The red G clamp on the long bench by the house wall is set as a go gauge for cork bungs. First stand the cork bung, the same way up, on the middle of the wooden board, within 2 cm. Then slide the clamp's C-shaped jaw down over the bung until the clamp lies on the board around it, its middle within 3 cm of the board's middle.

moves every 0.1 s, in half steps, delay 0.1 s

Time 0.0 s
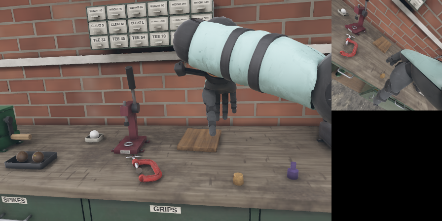C515 R526553412500600500517500599096t515488623i526605624m505606625r484606622l460602603e552516323

hold
R505504504t500503501i500497501m500496500r500496500l501497501
R510510511500498500500t500507501i499493501m500493500r501493500l501495503
R520522521500492500500t500510501i499490501m500490500r501490500l502493503
R529536535500486500500t500511500i499490500m500489500r501490500l501494503
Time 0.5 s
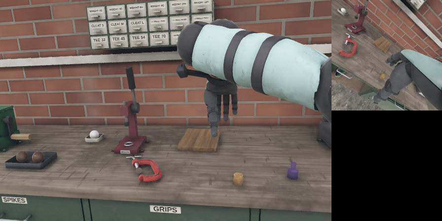C515 R528556414500600500514500599089t515495624i525598626m505599625r485599622l461597606e555517323

R537544542500482500500t500510500i499490500m500489500r501489500l501495502
R538546543501478502500t500511500i499490500m500489500r501489500l501494502
R541548544501476502500t500511500i499489500m500489500r501489500l502492502
R542550543501476502500t500506500i500496500m500495500r500495500l502491502
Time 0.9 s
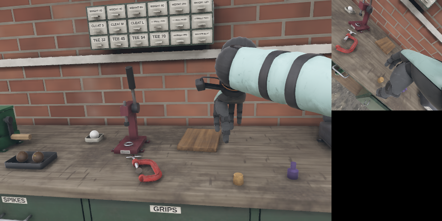C515 R535565423501600499501501600066t515506624i524587626m505587625r486587622l463590608e563520322

R542550546503476501500t500504500i500497500m500495500r500495500l502492501
R541550544503476501500m500499500
R539546545502478504500t500511499i500494499m500497499
R533540539502484504500t500501500i500498500m500499500
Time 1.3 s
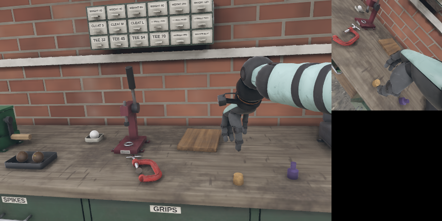C515 R544576433501600500483501598055t515512624i524582626m505582625r486581622l465581610e572521326

R523526527501492502500t500506500i500497500m500497500
R511514512t500496500i500501500m500500501
R507506505
Rm500501500
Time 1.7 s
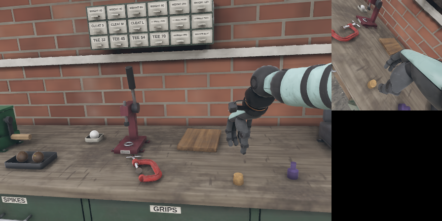C515 R549581438500600500477500597050t515515624i523580625m505580626r486580622l465581610e576518332

R500500500500498500500
hold
hold
R500504500
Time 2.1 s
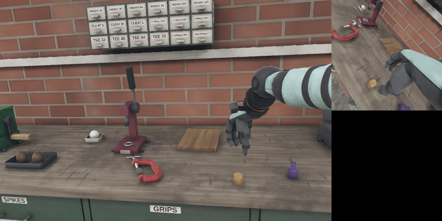C515 R549581438500600500476500597052t515513624i523580625m505581625r486580622l465581610e576518332

R500516500e500516500
R500532500e500534500
R500544500e500542500
R500548500e500542500
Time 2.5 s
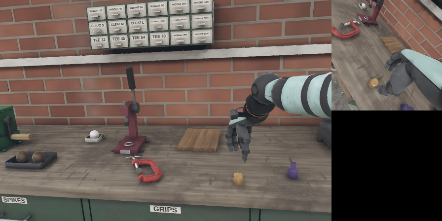C515 R549588438500600500476500597052t515513624i523580625m505581625r486580622l465581610e576524332

R500546500e500542500
R500538500e499542498
R498522501e501536497
R500508500
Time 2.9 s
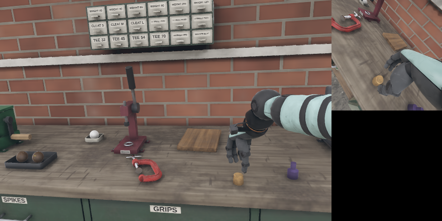C515 R549596438500600500476500597052t515513624i523580625m505581625r486580622l465581610e576533332

hold
hold
hold
hold
R500512500t500503500i500497500m500497500r500497500l500498500
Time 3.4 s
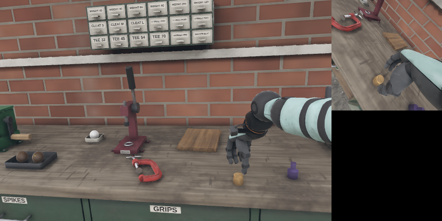C515 R549596438500600500476500597052t515513624i523580625m505581625r486580622l465581610e576533332

R500524500i500499500m500499500r500496500l501496500
R500536500t500507500i500497500m500498500
R498542501t500502500m500498500l500499500
R500538500t500502500l500499500
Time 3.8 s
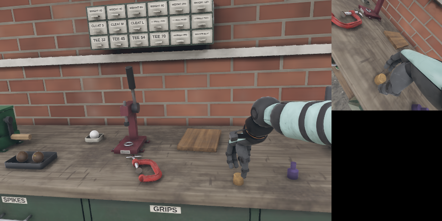C515 R549602438500600500476500597046t515518624i523578625m505579625r487577622l466577610e575532334

R500528500t500506500i500496500m500497500
R502516499t500501500i500499500m500499500
Rt500498500
hold
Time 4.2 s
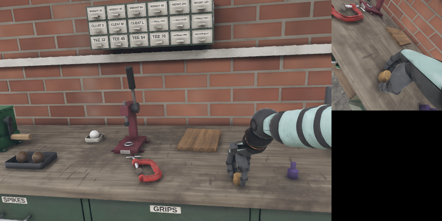C515 R549607438500600500476500597040t515521624i523575625m505576625r487577622l466577610e575532335

Rt500501500i500498500m500498500r500498500l500499500
Rt500504500i500495500m500495500r500495500l501496500
Rm500495500r500495500
Rt500504500i500496500m500495500r500495500l501496500
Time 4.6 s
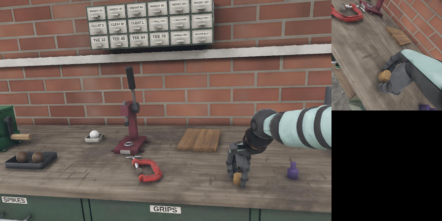C515 R549607438500600500476500597039t515520624i523574625m505574625r487575622l466575610e575532335

Rt500503500i500496500m500495500r500495500l501496500
Rt500503500i500496500m500495500r500495500l501496500
Rt500503500i500496500m500495500r500495500l501495500
Rt500503500i500495500m500495500r500495500l501495500
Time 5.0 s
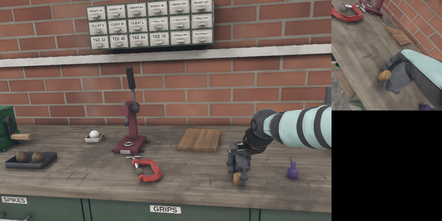C515 R549607438500600500476500597029t515524624i522568625m505568625r487568622l467570610e575532335

Rt500504500i500496500m500495500r500495500l501495500
Rt500499500i500495500m500495500r500495500l501494500
Rt500503499i500499499m500499499r500496500l501495500
Rt500508498i500498499r500497500
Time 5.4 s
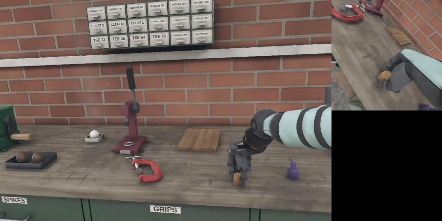C515 R549607438500600500476500597024t515524625i522564626m505562626r488561622l469563610e575532335

Rt501513498i500497499m500500499
R498492501t501510498m500498499
R498480501i500494499m500496499r500499500l500499500
R500466500t501508498i499492498m500495498l500498500
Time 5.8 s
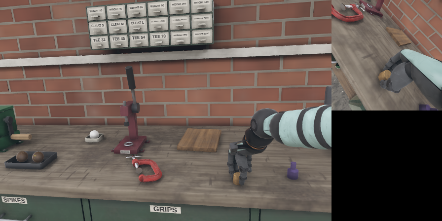C515 R549607438500600500476500597023t515527624i522566626m505565625r488559622l469561610e575532335

R502460499r500499500
R500466500t501509498i499493498m500496499
R498474501
hold
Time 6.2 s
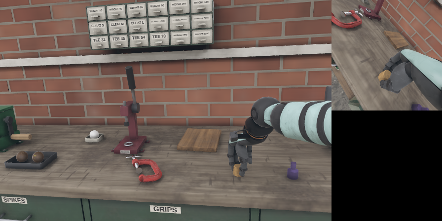C515 R549599438500600500476500597022t515527624i522565625m505563625r488558622l469559610e576533332

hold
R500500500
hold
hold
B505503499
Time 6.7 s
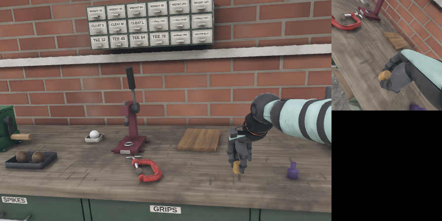C515 R548597438500600500476500597022t515527624i522564625m505563625r488558622l470559610e576533332

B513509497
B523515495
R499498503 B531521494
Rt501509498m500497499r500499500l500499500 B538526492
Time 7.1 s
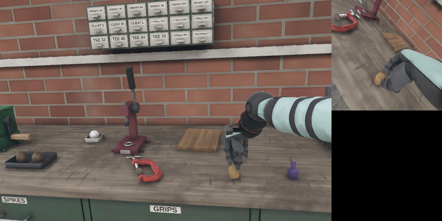C515 R546597448500600500478500597011t516534623i522559624m505560625r488558622l470559610e572533342

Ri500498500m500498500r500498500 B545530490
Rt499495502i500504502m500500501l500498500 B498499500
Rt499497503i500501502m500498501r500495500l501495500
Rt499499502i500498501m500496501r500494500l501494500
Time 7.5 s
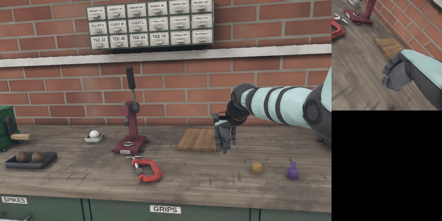C515 R546599450501600498478502598012t515533624i522561625m505559625r488556622l470556610e570533347

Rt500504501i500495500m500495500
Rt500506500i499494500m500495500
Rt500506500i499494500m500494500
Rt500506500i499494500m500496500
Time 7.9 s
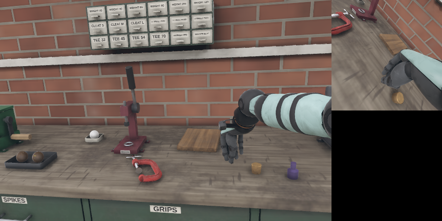C515 R545598452500600500478500598001t515538625i521554626m505553626r489551622l471552610e570533347

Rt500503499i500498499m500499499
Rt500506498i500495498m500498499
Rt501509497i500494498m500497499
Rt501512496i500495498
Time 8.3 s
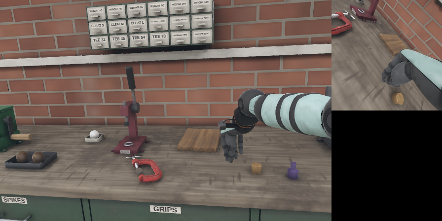C515 R545597453500600500478500598000t514540624i521549625m505550625r489551622l471552610e570533347

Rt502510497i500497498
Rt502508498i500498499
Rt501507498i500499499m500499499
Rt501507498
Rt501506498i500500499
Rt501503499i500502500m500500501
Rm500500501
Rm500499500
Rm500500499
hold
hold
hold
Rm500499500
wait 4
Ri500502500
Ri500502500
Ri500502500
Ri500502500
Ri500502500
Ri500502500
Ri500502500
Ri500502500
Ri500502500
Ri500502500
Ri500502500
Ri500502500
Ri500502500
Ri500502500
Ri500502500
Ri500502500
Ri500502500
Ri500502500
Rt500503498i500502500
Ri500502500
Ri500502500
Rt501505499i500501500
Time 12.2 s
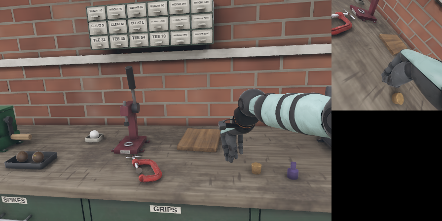C515 R545597453500600500478500598000t514539624i521549625m505550625r489551622l471552610e570533347

Rt500504499i500503500
Rt500495501i501514503m500498498r500498498
Rt499477503i502529504m500488479r501488486l501493495
Rt496456500i505550500m500489460r501483465l503482479
Rt501456498i505547496m500497457r500491453l503483461
Rt502468496m500504474r499502461l501493460
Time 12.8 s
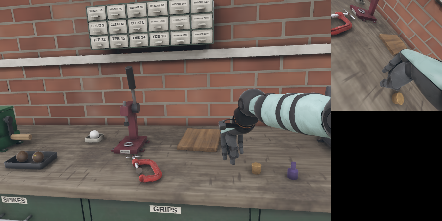C515 R545597453500600500478500598035t511510627i524583629m505537594r490535596l474537596e570533347

Rt503485497r499506480l499504472
Rm500502497
Rm500502497r500501498
R503500501501500497500t500502501i500499500
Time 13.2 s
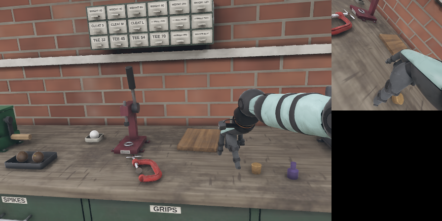C515 R545597453500600500478500598069t514488623i526602626m505542576r489540567l473537560e570533347

R511500499503498492500t501506502i500495500
R517498498504496487500t500510502i499493500
R521500498508494476500t500511501i499494499
R521500498510492468500t500511500
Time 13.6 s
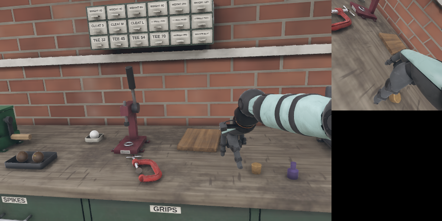C515 R547597453506600502477500597061t515493625i525595628m505544574r489540566l473538560e570534346

R519500497511492465500t500509500i499496499
R521500498511492465500t500509499i499493499
R521500498511492465500t500510500i499491500
R523500497511492465500t500510500i499490500
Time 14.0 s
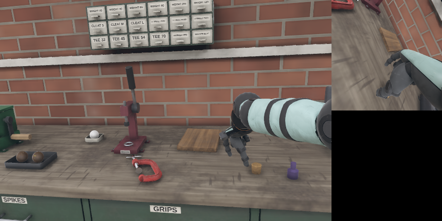C515 R554597453533594512470498595042t515507625i524586626m505544574r489540566l473538560e565535343

R522500495511492465500t500501500i500497500
R522502495513492464500t500505499i499494499m500500498r500500498l500500498
R521504498512494467500t500498500i500498500m500500499r500500501l500500499
R524506499512494467500t500502500i500497500m500500501r500500501l500500501
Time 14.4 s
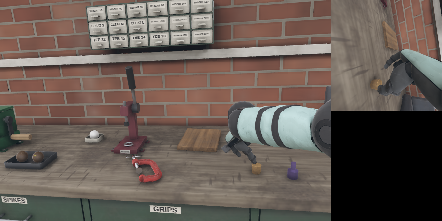C515 R559596452553582522464498593034t515513624i523579625m505544574r489540566l473538559e563535341

R527510500512492467500i500498500m500500501r500500501l500500501
R525522496509494473500t501506499i500494499m500500499r500500499l500500499
R517536498504496487500t500501500i500499500m500501500r500500499l500501500
R507542501t500501500i500502500m500500501r500500501l500500501
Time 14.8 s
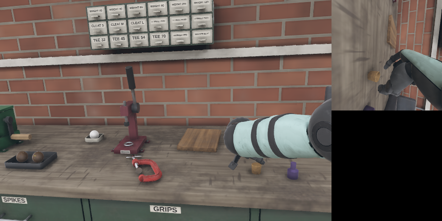C515 R566600452569565531459500591027t515517624i523574625m505544573r489540566l473538559e561535341

R504538500i500503501m500500501r500500501l500500501
R498526501500500500500
hold
R500502500
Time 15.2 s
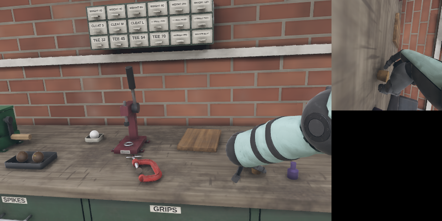C515 R566607452570564532459500591029t515516624i523577626m505544574r489540567l473538560e560533344

Rt500501500i500498500
R500500500t500505500i500495500
Ri500494500
Rt500505500i500494500
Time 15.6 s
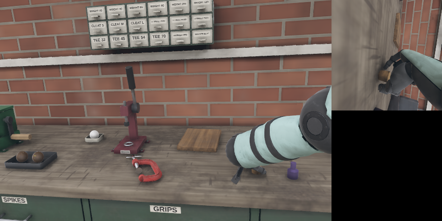C515 R566607452570564532459500591025t515518624i523573626m505544574r489540567l473538560e560533344

Rt500504500i500494500
Rt500504500i500494500
Rt500504500i500494500
Rt500504500i500494500
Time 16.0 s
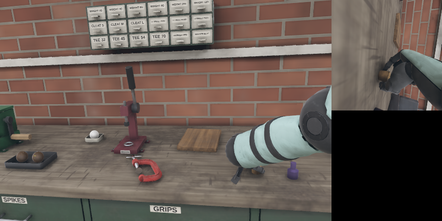C515 R566607452570564532459500591017t515523624i522567626m505544574r489540567l473538560e560533344

Rt500504500i500493500
Rt500503499i499495498r500500499
Rt501508498i500492497m500500498r500500497l500500498
Rt501513497i499489495m500500497
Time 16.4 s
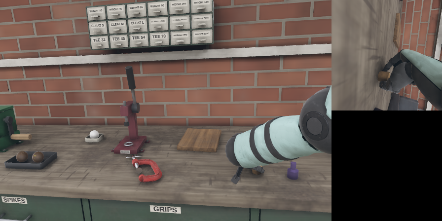C515 R566607452570564532459500591014t515524625i522563626m505544574r489540566l473538560e560533344

Rm500500497r500500497l500500497
R500494500t502513497i499489496m500500497r500500497
R500484500i499489497m500500497r500500497l500500498
R500470500m500500497r500500497l500500498
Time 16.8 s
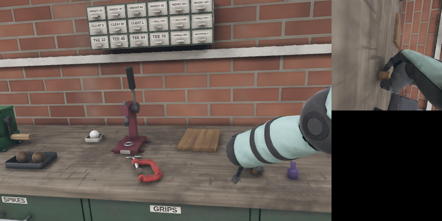C515 R566606452570564532459500591013t513525624i522562625m505544571r489540562l473538557e560533344

R500458500
R500462500t504511498i499488496m500500497r500501497l500500498
R500474500
R502486499m500500497r500501498l500501498
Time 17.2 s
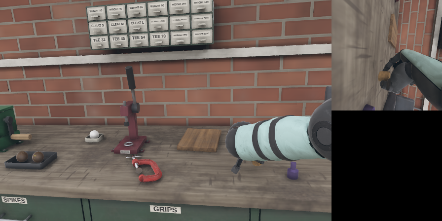C515 R566598453570564532458500591013t514526624i522563626m505544567r488541559l473538554e562536340

R500494500
Rt502512497m500500497r500501498l500501498
hold
hold
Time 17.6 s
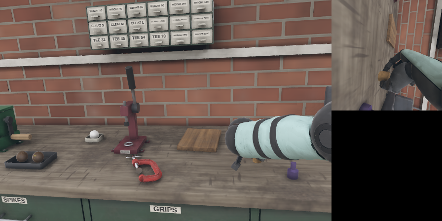C515 R566597452570564532459500591013t515526624i522563626m505544563r488542556l473539552e562536339

Rm500501499r500501500l500501499 B504503499
B512509496
B523516492
B532522489
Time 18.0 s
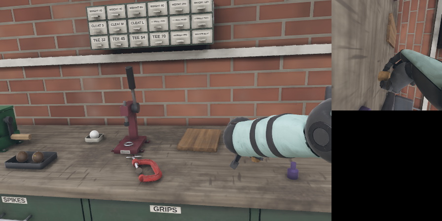C515 R566597456570564531459500591013t514526624i522563626m505545562r488543556l472540551e561536342

B540528487
B546532485
B550534484
B551535483
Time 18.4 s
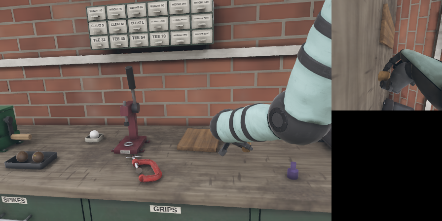C515 R563597481571564528464500593013t514526624i522563626m505545562r488543556l472540551e552536368

B551535483
B548533484
B542529486
B536525488
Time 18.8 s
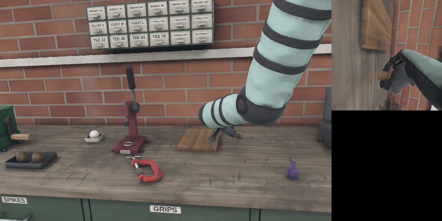C515 R562597505573564524468500595013t514526624i522563626m505545562r488543556l472540551e545536393

B528519491
B518512494
B508505497
hold
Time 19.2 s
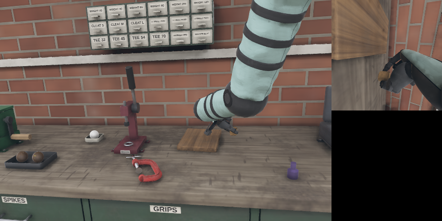C515 R562597516573564523471500596013t514526624i522563626m505545562r488543556l472540551e543536404

hold
hold
hold
R501502493499502507500
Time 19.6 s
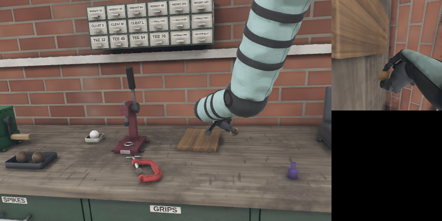C515 R562597515573564523470500596013t514526624i522563626m505545562r488543556l472540551e543536403

R502502486498502514500
R504502482496504522500
R505502484494506532500
R507502487496506536500
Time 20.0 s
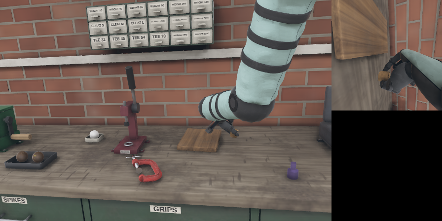C515 R562598512562577519474498596013t514526624i522563626m505545562r488543556l472540551e547538399

R508502485496504536500
R505502484494504537500t504512497
R506502486494506537500
R506502486493506535500
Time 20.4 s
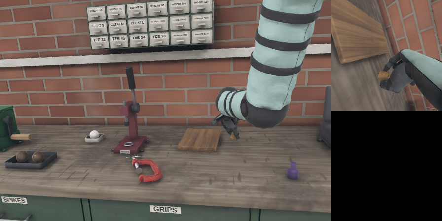C515 R563599508539591513479495598013t515526624i522563626m505545562r488543556l472540551e552540394

R506502486493506535500
R507502487496506536500
R507504487496506536500
R508506485494506537500
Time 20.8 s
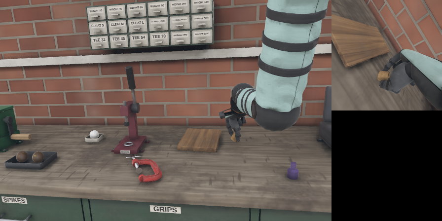C515 R563599505517598509484494599013t516525624i522563626m505545562r488543556l472540551e556541392

R506504486494506537500
R508504485494506537500
R506506486495504539500t501512497
R506506486495504539500
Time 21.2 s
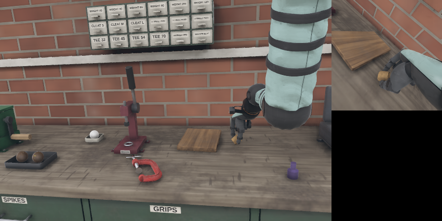C515 R563601502490599504490495599013t516525624i522563626m505545562r488543556l472540551e562540393

R506506486494506537500
R506506486494506537500
R506506486494506537500
R507508487494506537500
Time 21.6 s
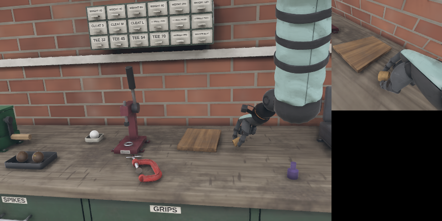C515 R564602498459591501497497600013t515526624i522563626m505545562r488543556l472540551e571538397

R506510486496504536500
R504518487497504529500
R503524487497504520500
R501522493
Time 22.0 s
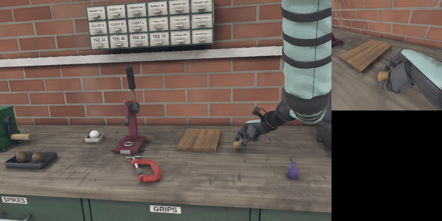C515 R564605495442581500500500600013t514526624i522563626m505545562r488543556l472540551e577535401

R502518499t502509498i499491497
Rt501503499i500497499
R500502500t500499500i500501500
hold
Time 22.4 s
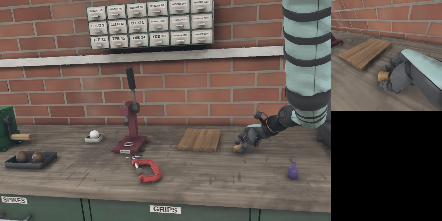C515 R564607495440580500500500600014t514525624i522563626m505545562r488543556l472540551e579534402

Rt500499500i500501500
Rt500499500
Rt500497500i500503500
Rt501494500i501508500m500499503r500499503l500499502
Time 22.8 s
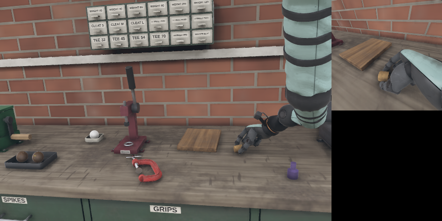C515 R564607494440580500501500600017t514523624i522565626m505545562r488543556l472540551e578534402

Rt501492500i501510500m500499506r500499505l500499504
Rt501495500r500499505l500499505
Rt500498500m500500506r500499505l500499505
Rt500501500m500500506r500499505l500499504
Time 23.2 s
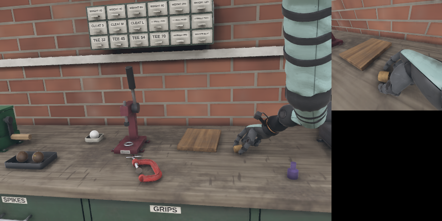C515 R564607494440580500501500600028t515516624i523575626m505544569r488541562l473538556e578534402

Rm500500505r500499504l500499503
Rm500500503
Rl500500501
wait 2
R498500501501500493500
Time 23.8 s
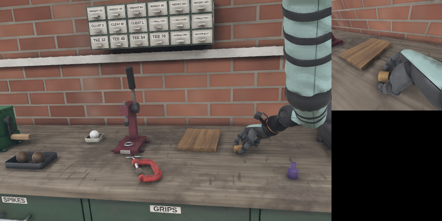C515 R564607494440580500501500600027t515517624i523575626m505544574r489540566l473538559e578534402

R496498502500500482500
R493498499500498473500
R496498500501500468500
R496498500501500466500
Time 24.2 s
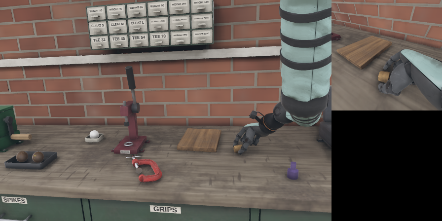C515 R564607494450587500500500600027t515517624i523575626m505544574r489540566l473538559e574537398

R493496499500500464500
R494496501501500463500
R493498499501498463500
R493498499500498464500
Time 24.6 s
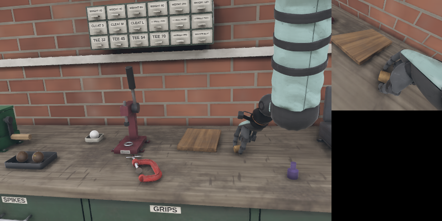C515 R563607494479598500500499600027t515517624i523575626m505544574r489540566l473538559e563542389

R494498501501500466500
R493500499502500465500
R493500499501500463500
R493502499501500463500
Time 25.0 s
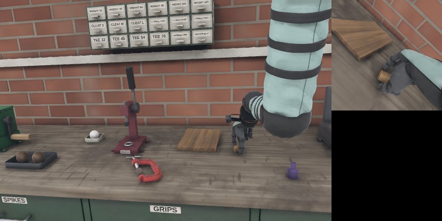C515 R563607494501600501499499600027t515517624i523575626m505544574r489540566l473538559e558543386

R494502501501500463500
R494502501499500462500
R492500502499500462500
R494502501501498463500
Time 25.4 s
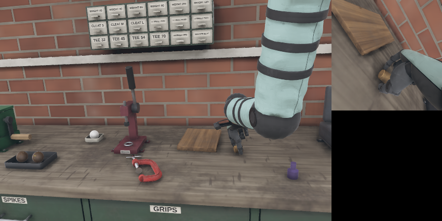C515 R563607494531595501499500600027t515517624i523575626m505544574r489540566l473538559e551542388

R496504500501498463500
R496502502501500462500
R492502502500500464500
R493504499500500464500
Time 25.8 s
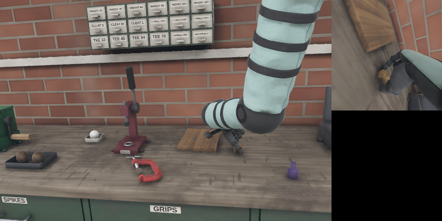C515 R563607494554584502498499600027t515517624i523575626m505544574r489540566l473538559e547541391

R496502500500500464500
R496500500501500470500
R498502501500500478500
R500502500500500487500
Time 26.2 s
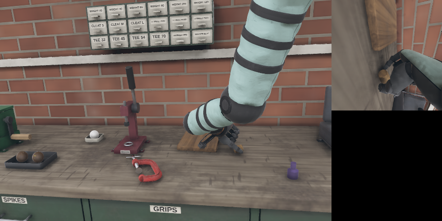C515 R562607494574567502497500600027t515517624i523575626m505544574r489540566l473538559e538536400

hold
hold
Rt500501500i500498500
Rt500505500i500494500
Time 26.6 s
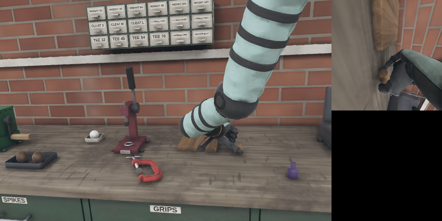C515 R562607494577564502497500600027t515517624i523575626m505544574r489540566l473538559e537536401

hold
Ri500494500
Rt500503500i500494500
Rt500503500i500494500
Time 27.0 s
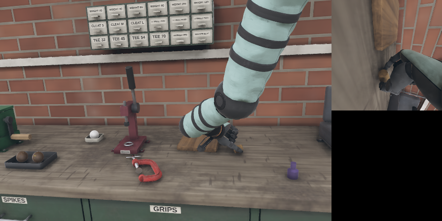C515 R562607494577564502497500600020t515522624i522569626m505544574r489540566l473538559e537536401

Rt500503500i500494500
Rt500504500i500494500
Rt500502500i500497499
Rt500506499i499493498m500500499r500500499l500500499
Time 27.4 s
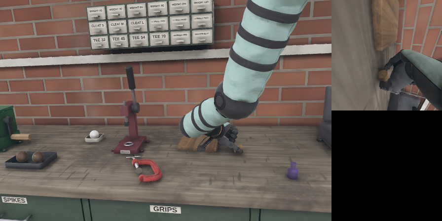C515 R562607494577564502497500600015t515524624i522564626m505544574r489540566l473538559e537536401

Rt501511498i499490496m500500497r500500497l500500497
Rt501512497i499489496
Rt502513497i499488496m500500497r500500497
R500492500m500500497r500500497l500500498
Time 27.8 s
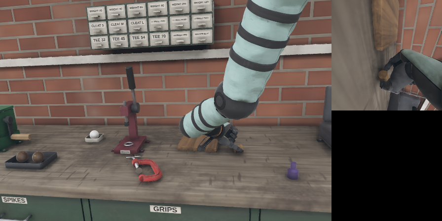C515 R562607494577564502497500600013t514525624i522562625m505544571r489541563l473538557e537536401

R500480500m500500497l500500498
R499468498m500500497r500500497l500500498
R499458498m500500497l500501498
R500464500m500500497r500501497l500501498
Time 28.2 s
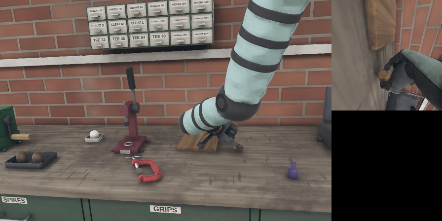C515 R562601494577564502497500600013t514525624i522562626m505544567r489541559l473538554e538537398

R501476502
R500488500t503512497m500500497r500501498l500501498
hold
hold
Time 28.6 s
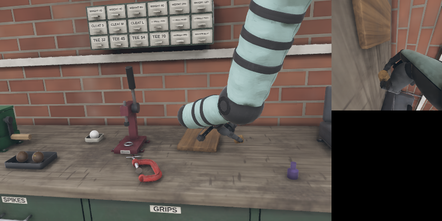C515 R562597494577564502497500600013t514525624i522562626m505544564r488542557l472539552e539538397

Rt503512498m500501499r500501499l500501499
hold
R493500508500500504500
R486500516501502511500
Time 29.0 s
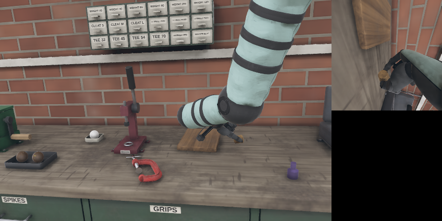C515 R562597494577564502497500600013t514525624i522562626m505545563r488543556l472540551e539537398

R482498523504504521500
R481496525507506530500
R481496525507506535500
R481496525506506538500
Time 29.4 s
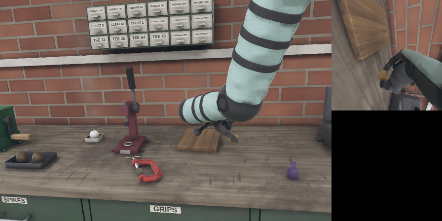C515 R557597500564577502501496600013t514525624i522562626m505545562r488543556l472540551e540537399

R484496522506508538500
R484496522506508538500
R482498523508506537500
R484498522508506537500
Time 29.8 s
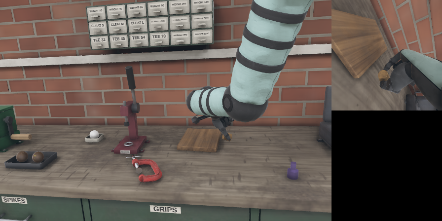C515 R553597504543590502508494600013t514525624i522562626m505545562r488543556l472540551e542537400

R486500521506506538500
R486500521506506538500
R484500522508506537500
R484498522508508537500
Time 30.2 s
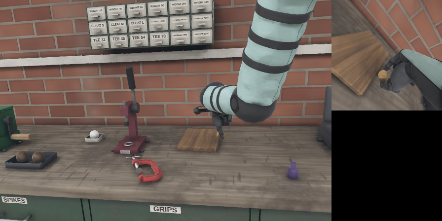C515 R548597510513599506515492598013t514525624i522562626m505545562r488543556l472540551e548538399

R484500522506508538500t504512497
R484500522506506538500
R484500522508506537500
R485500523508506538500
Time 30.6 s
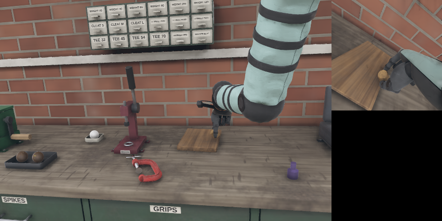C515 R543597515486598511523493597013t516525624i522563626m505545562r488543556l472540551e552538400

R484502522508506538500
R484502522508508537500
R483504520506508538500
R485502523506506538500
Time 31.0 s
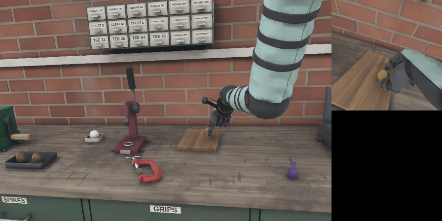C515 R539597519463591517529495595013t516525624i522563626m505545562r488543556l472540551e555537403

R483502524508506537500
R481502523507508535500
R481504521504506525500
R485502519502502513500
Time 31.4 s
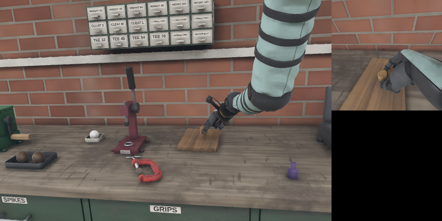C515 R534597525439576524536500593013t516525624i522563626m505545562r488543556l472540551e559533410

R490500512
hold
R499500498t501512497
hold
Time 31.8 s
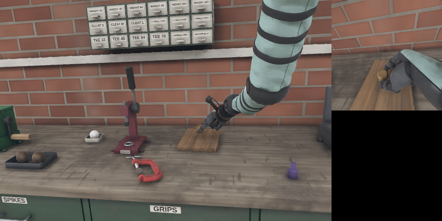C515 R532597527436573524536501593013t516525624i522563626m505545562r488543556l472540551e559532412

R500502500
R500508500
R501514502498500501500
R501518502496500502500
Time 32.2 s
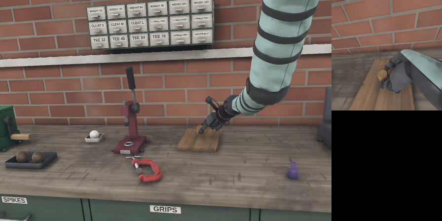C515 R532598527436573524536501593013t515525624i522562626m505545562r488543556l472540551e559531414

R501518502
R499518498
R499512498t502509498i499491497
R500506500t501503499i500497499
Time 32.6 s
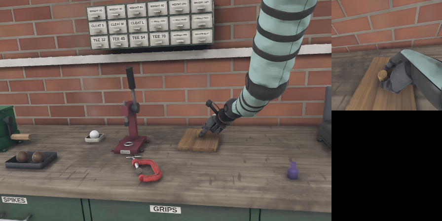C515 R532602527436573523536502593013t515525624i522562626m505545562r488543556l472540551e559529416

Rt500499500i500501500
hold
Rt500499500
R500500500t500499500i500501500
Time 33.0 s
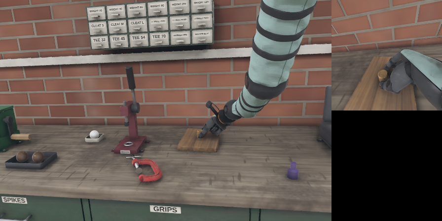C515 R532603527436573523536502593016t515524624i522564626m505545562r488543556l472540551e559529416

Rt500497500i500503500
Rt500494500i501509500m500499503r500499503l500499502
Rt500494500m500499506r500498506l500499504
Rt500497500r500497507l500499504
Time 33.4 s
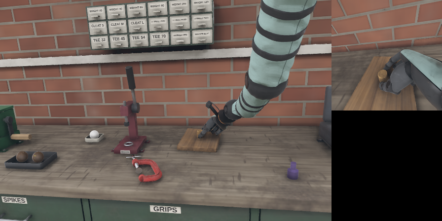C515 R532603527436573523536502593022t515520624i523570626m505544564r488542557l472540552e559529416

Rt501500500m500500506r500499506l500499505
Rt500502500m500500506r500500504l500499504
Rm500500505r500500503l500499504
Rt500501500
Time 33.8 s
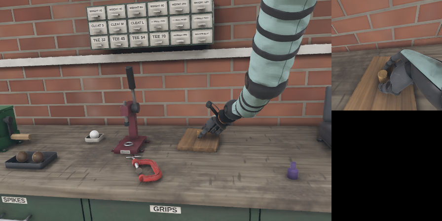C515 R532603527436573523536502593025t515519624i523574626m505543572r489540565l473538558e559529416

hold
hold
R500488500t500497500i500503500
R497474499t500493500i501507500
R491458491502496499500t500490500i501509500
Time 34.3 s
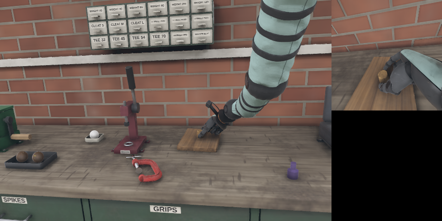C515 R532601527436573523536502593026t515518624i523575626m505544574r489540566l473538559e559530414

R482448482503490496500t500489500i501511500
R474464471508480494500t500489500i501511500
R467484467512470492500t500489500i501511500
R469498466511466490500t500488500i501511500
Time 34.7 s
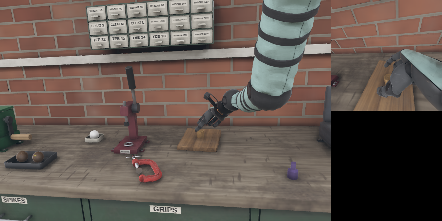C515 R527592522437575519526497597046t515505624i524589626m505544574r489540566l473538559e559535407

R471498470512466489500t500488500i501511500
R473500469513468491500t500491499i501508499
R471500470513468491500
R471498470512466489500
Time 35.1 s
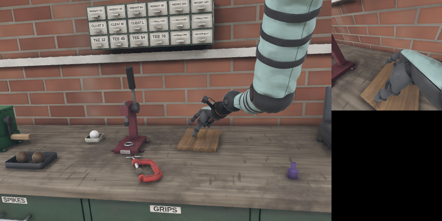C515 R522592516439578512503488599065t515492624i525601626m505544574r489540566l473538559e559535406

R469498471512466489500t500499500i500501500
R471500470511468490500
R471498470511468490500
R471498470512466489500
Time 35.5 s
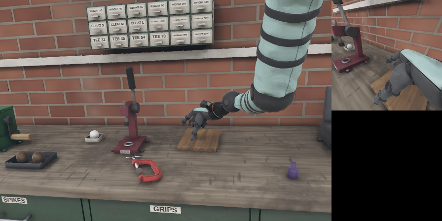C515 R514592508445583504474478594068t515490624i526603625m505544574r489540566l473538559e560534408

R469498471512466489500
R469498471512466489500
R471500470512468489500
R471500470511468490500
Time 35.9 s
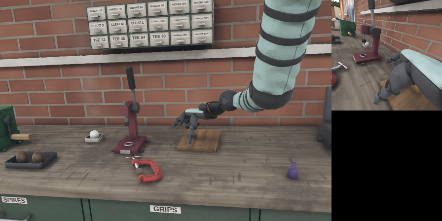C515 R508592501452588499449473581068t515490624i526602625m505544574r489540566l473538559e559533410

R470500468511466490500
R472498472512466489500
R470500468512468489500
R468498469511468490500
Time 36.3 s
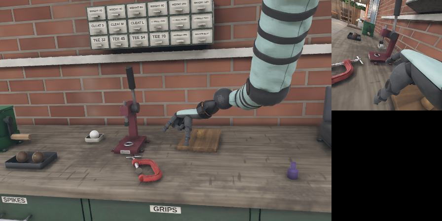C515 R502592494460592496428471563068t515490624i526602625m505544574r489540566l473538559e558532412

R470498468511468490500
R471498470512466489500
R469500466512466489500
R468498469512468489500
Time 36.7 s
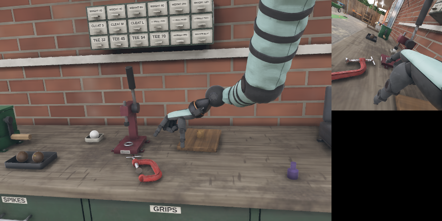C515 R496592487468595496414473543068t515490624i526602625m505544574r489540566l473538559e556530414

R470500468511468490500
R471500470511468490500
R471498470512468489500
R469500466512466489500
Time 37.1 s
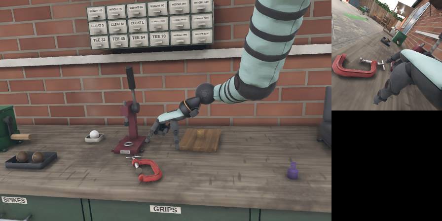C515 R489592480478597499403478514068t515490624i526602625m505544574r489540566l473538559e551529417

R470500468512466489500
R470500468512468489500
R469500466511468490500
R467506463511470490500
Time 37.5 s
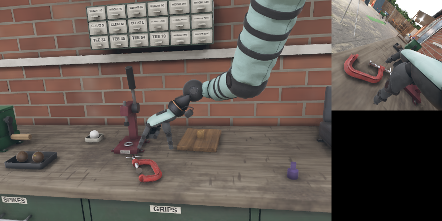C515 R483592474485599503402485490068t515490624i526602625m505544574r489540566l473538559e547528418

R465512462509474491500
R474518466506484495500
R486518485504494498500
R496512493
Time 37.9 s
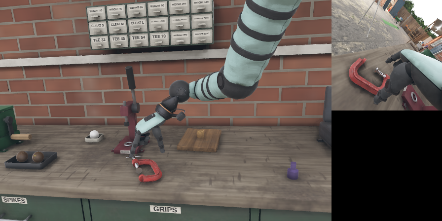C515 R476595466490599508405493471068t515490624i526602625m505544574r489540566l473538559e542528416

hold
hold
hold
Rm500500505r500500501
Rt500499500i500501500m500502521r500498513l501498506
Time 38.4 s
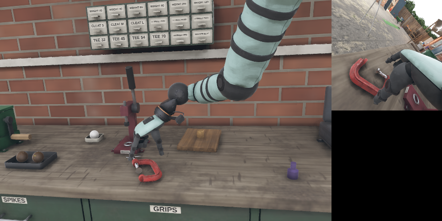C515 R476596465490599508405493471068t515490624i526602625m505544574r489540566l473538559e542529415

Rt500498499i500503499m500523542r500510539l500500526
Rm500555544r497547554l496524546
Rm500553529r495564541l489555540
Rm500536509r495556515l488559518
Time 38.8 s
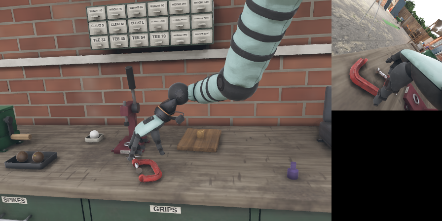C515 R476596465490599508405493471093t514488623i526604625m505589625r486578623l469559606e542529416

Rm500518500r498522500
Rr499509498l496518494
hold
hold
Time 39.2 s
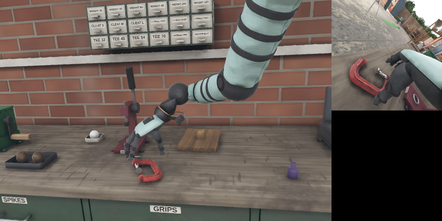C515 R476596465490599508405493471096t515489623i526604625m505606625r484604622l461600604e542529416

R500502500r500502500
hold
R500500500
hold
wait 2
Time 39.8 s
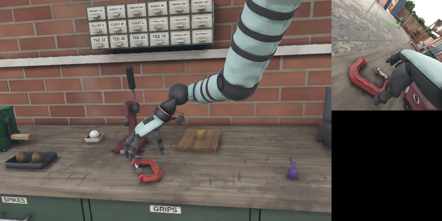C515 R476596465490599508405493471096t515488623i526604625m505606625r484607622l460602603e542529416

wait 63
R500502500t500503501i500499500m500499500r500499500
R500508500i500498500m500496500r500496500l501497501
R500518500r500495500
R498534501m500497500
R498546501l500498501
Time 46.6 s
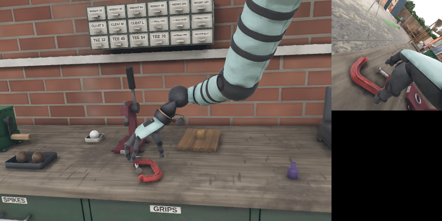C515 R476601465490599508405493471094t515491624i525598627m505603625r484602622l461599604e541528416

R501542502m500499500
R501530502
R500520500
R501514497
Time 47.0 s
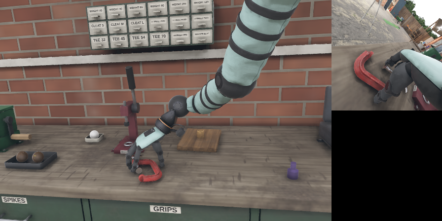C515 R476607466490599508405493471094t515491624i525598627m505602625r484602622l461597605e541527417

R502506499i501506498
Rt500501501i500504499
Rt500506501i500503499m500496500r500497500l503486504
R502504499498498501500t500507500i500500499m500495500r500496500l503484504
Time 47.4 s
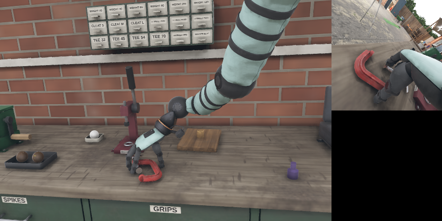C515 R476608466491599509405494471094t515492624i525601626m505601625r484601622l462594606e540527417

R502504499t500505500m500495500r500496500
Ri500497499m500495500r500496500l502493501
Rt499506500i500496500m500495500r500496500l501495500
Rt500509501i500495500m500495500r500495500l501495500
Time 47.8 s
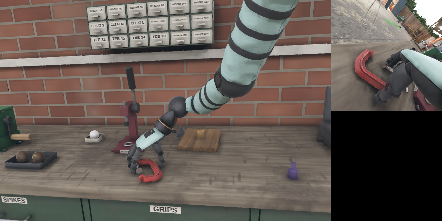C515 R476608466491599508405494470089t515492623i525597625m505594625r485596622l465580609e540527418

Rt500510501i499494500m500495500r500495500l501496500
Rt500509501m500495500r500501500l501495500
Rt500509501i500495500m500495500l501495500
Rt500508501i499495500m500495500l501495500
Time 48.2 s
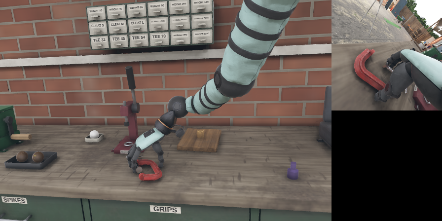C515 R476608466491599509405494470078t515496624i525591625m505589625r485595622l466577609e540527418

Rt500508501i499494500m500499500l501495500
Ri500499500m500501500l501495500
Rt500508501i500501500l501495500
Ri500502500l501495500
hold
Rl501495500
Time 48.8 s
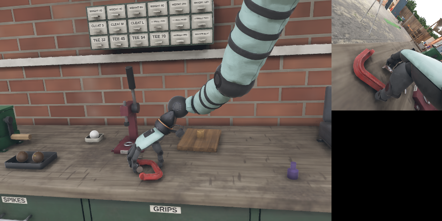C515 R476608466491599509405494470076t514498624i524589625m505588625r485596622l466574609e540527418

Rt501508501i500497500m500499500l498508500
Rt501520501i499490500m500495500r500498500
Rt502531499i499485499m500492499r500496500
Rt502535498i499484499m500492499
R499504494t502536497i499486499m500491499r500496500
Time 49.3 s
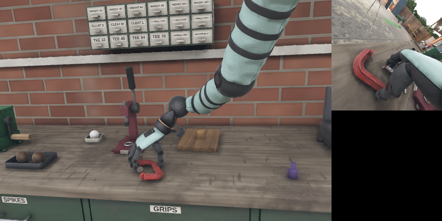C515 R476608466492599509405494470070t514501624i524584625m505586625r485593622l465582609e540527417

R499500494t503535497i499486499m500491499r500496500l500498500
R497490495
R498480496m500490499r500495500
R498464501i499485499
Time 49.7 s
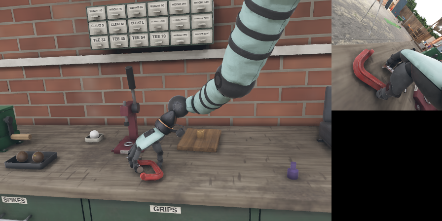C515 R476607465491599508405494470068t514502624i524584625m505586625r485593621l465581609e540527417

R499452503
R501450502
R501462502
R500478500
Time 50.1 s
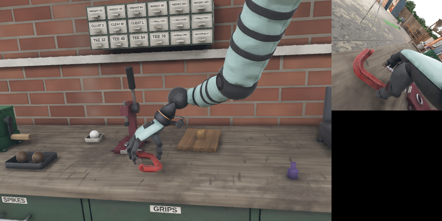C515 R476598465490599508405493470068t514502624i524584625m505586625r485593621l465581609e541528416

hold
hold
hold
hold
R505494511500502500500
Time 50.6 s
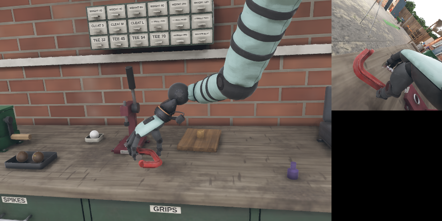C515 R476596465490599508405493470068t514502624i524584625m505586625r485593621l465581609e541528416

R515490521500504500500
R530486536500514500500
R540484547499524498500
R545484549500532496500
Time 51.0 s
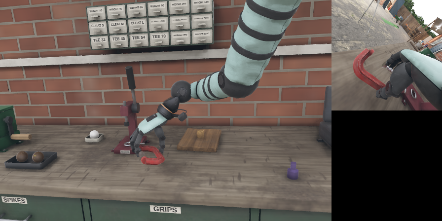C515 R481594471491599508403493478068t514502624i524584625m505586625r485593621l465581609e545528418

R543484550501536497500
R543488548501536497500
R543490552501538497500
R543490552501538497500
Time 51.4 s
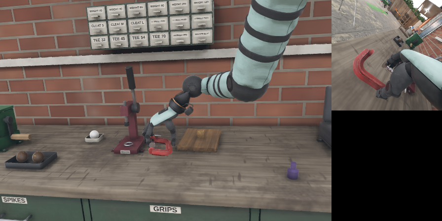C515 R490592481496599510400495501068t514502624i524584625m505586625r485593621l465581609e548530415

R543492550500536496500
R543494550500536496500
R543496552501538497500
R542498551501538497500
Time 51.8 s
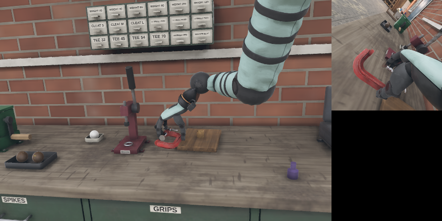C515 R501591494502599510406498533068t514502624i524584625m505586625r485593621l465581609e551532412

R542496551501538497500
R543496552501538497500
R544498551500536496500
R543498552500536496500
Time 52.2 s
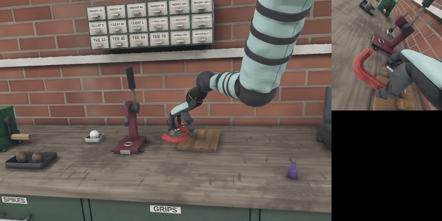C515 R511591505506599508419500559068t514502624i524584625m505586625r485593621l465581609e552532412

R543496552503538496500
R543496552503538496500
R543496552501536497500
R542494555501532497500
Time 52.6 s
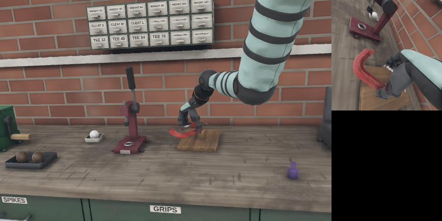C515 R521591516510599506440502580068t514502624i524584625m505586625r485593621l465581609e550530415

R541496553500526496500
R533496542501516497500
R521494528
R511496512502502499500
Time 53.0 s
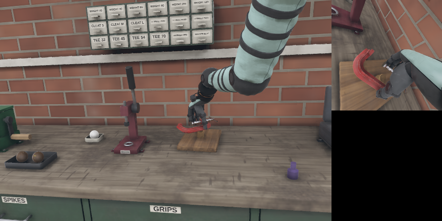C515 R529591525513599504453503588068t514502624i524584625m505586625r485593621l465581609e550526420

hold
R498498501
hold
R498498501
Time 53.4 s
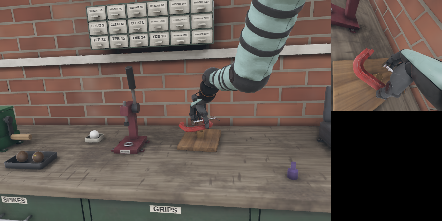C515 R531591527513599504454502589068t514502624i524584625m505586625r485593621l465581609e550525422

R498508501
R498520501
R500528500
R498532501
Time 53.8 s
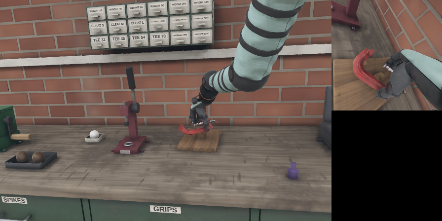C515 R530594527513599504454502589068t514502624i524584625m505586625r485593621l465581609e550525422

R499532503
R499526503
R500516500
R500512500t501525499i500489500m500493499r500496501
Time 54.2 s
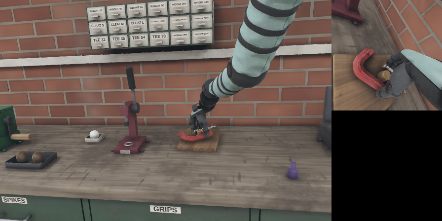C515 R530602526513599504454502589068t514502624i524584625m505586625r485593621l465581609e550522425

Rt500509500i500496500m500497500r500499500
Rt500499500i500501500m500501500r500501500
Rl500501500
Ri500501500m500501500r500501500l500502500
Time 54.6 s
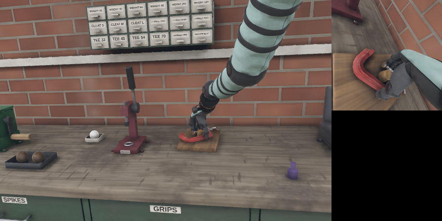C515 R530602527513599504454502589072t514500624i524586625m505587625r485594621l465581609e550522425

R499502498t500500501i500501500m500501500r500502500
Rt500498500i500503500m500503500r500503500l499504500
Rt501494500i501509500m500508500r499506500l499505500
Rt501491499i501512500m500511500r499507500l498509499
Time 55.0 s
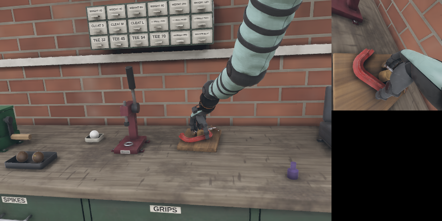C515 R530603527513599504454502589078t514498625i524590625m505591625r485597622l464585609e550522425

Rt501493500i501512500m500510500r499506500l498510497
Rt500498500i501505500m500505500r500503500
Rt500501501r500499500l499506497
Rt500502501
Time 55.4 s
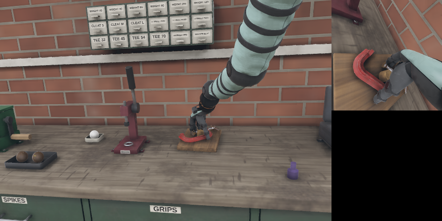C515 R530603527513599504454502589094t515491624i525601626m505600626r484603622l462595607e550522425

Rr500498500
Rl500501500
hold
hold
R500488500
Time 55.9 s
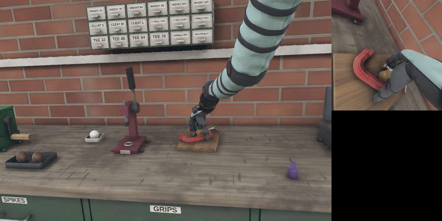C515 R530603527513599504454502589092t515493625i525600626m505600626r484601622l461598605e550522425

R500474500
R501450497
R503430492
R504426473
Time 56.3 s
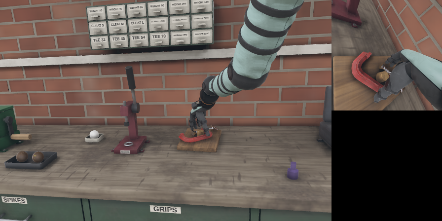C515 R530596527513599504454502589092t515493625i525600626m505600626r484601622l461598605e550524422

R508430451
R510440436
R511450438
R509464453
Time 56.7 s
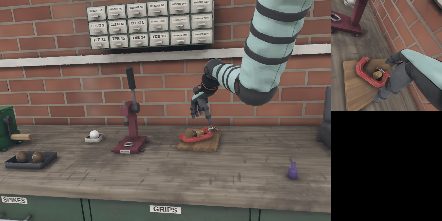C515 R532579515513599505454502589092t515493625i525600626m505600626r484601622l461598605e553534408

R504478469
R502490486
hold
hold
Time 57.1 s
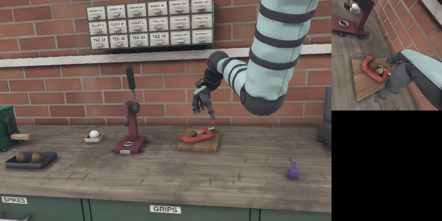C515 R533575509513599505454502589092t515493625i525600626m505600626r484601622l461598605e553536405

R500500500
hold
hold
hold
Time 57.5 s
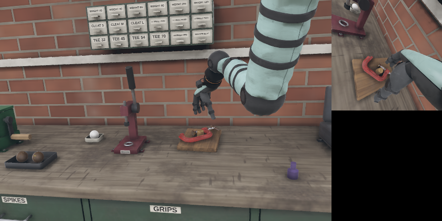C515 R533575509513599504454502589092t515493625i525600626m505600626r484601622l461598605e554536405

hold
hold
hold
hold
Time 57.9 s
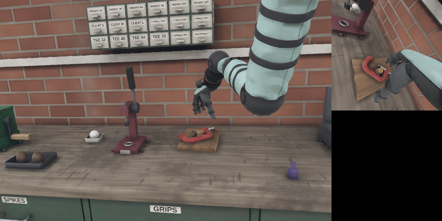C515 R533575509513599504454502589092t515493625i525600626m505600626r484601622l461598605e554536405

done
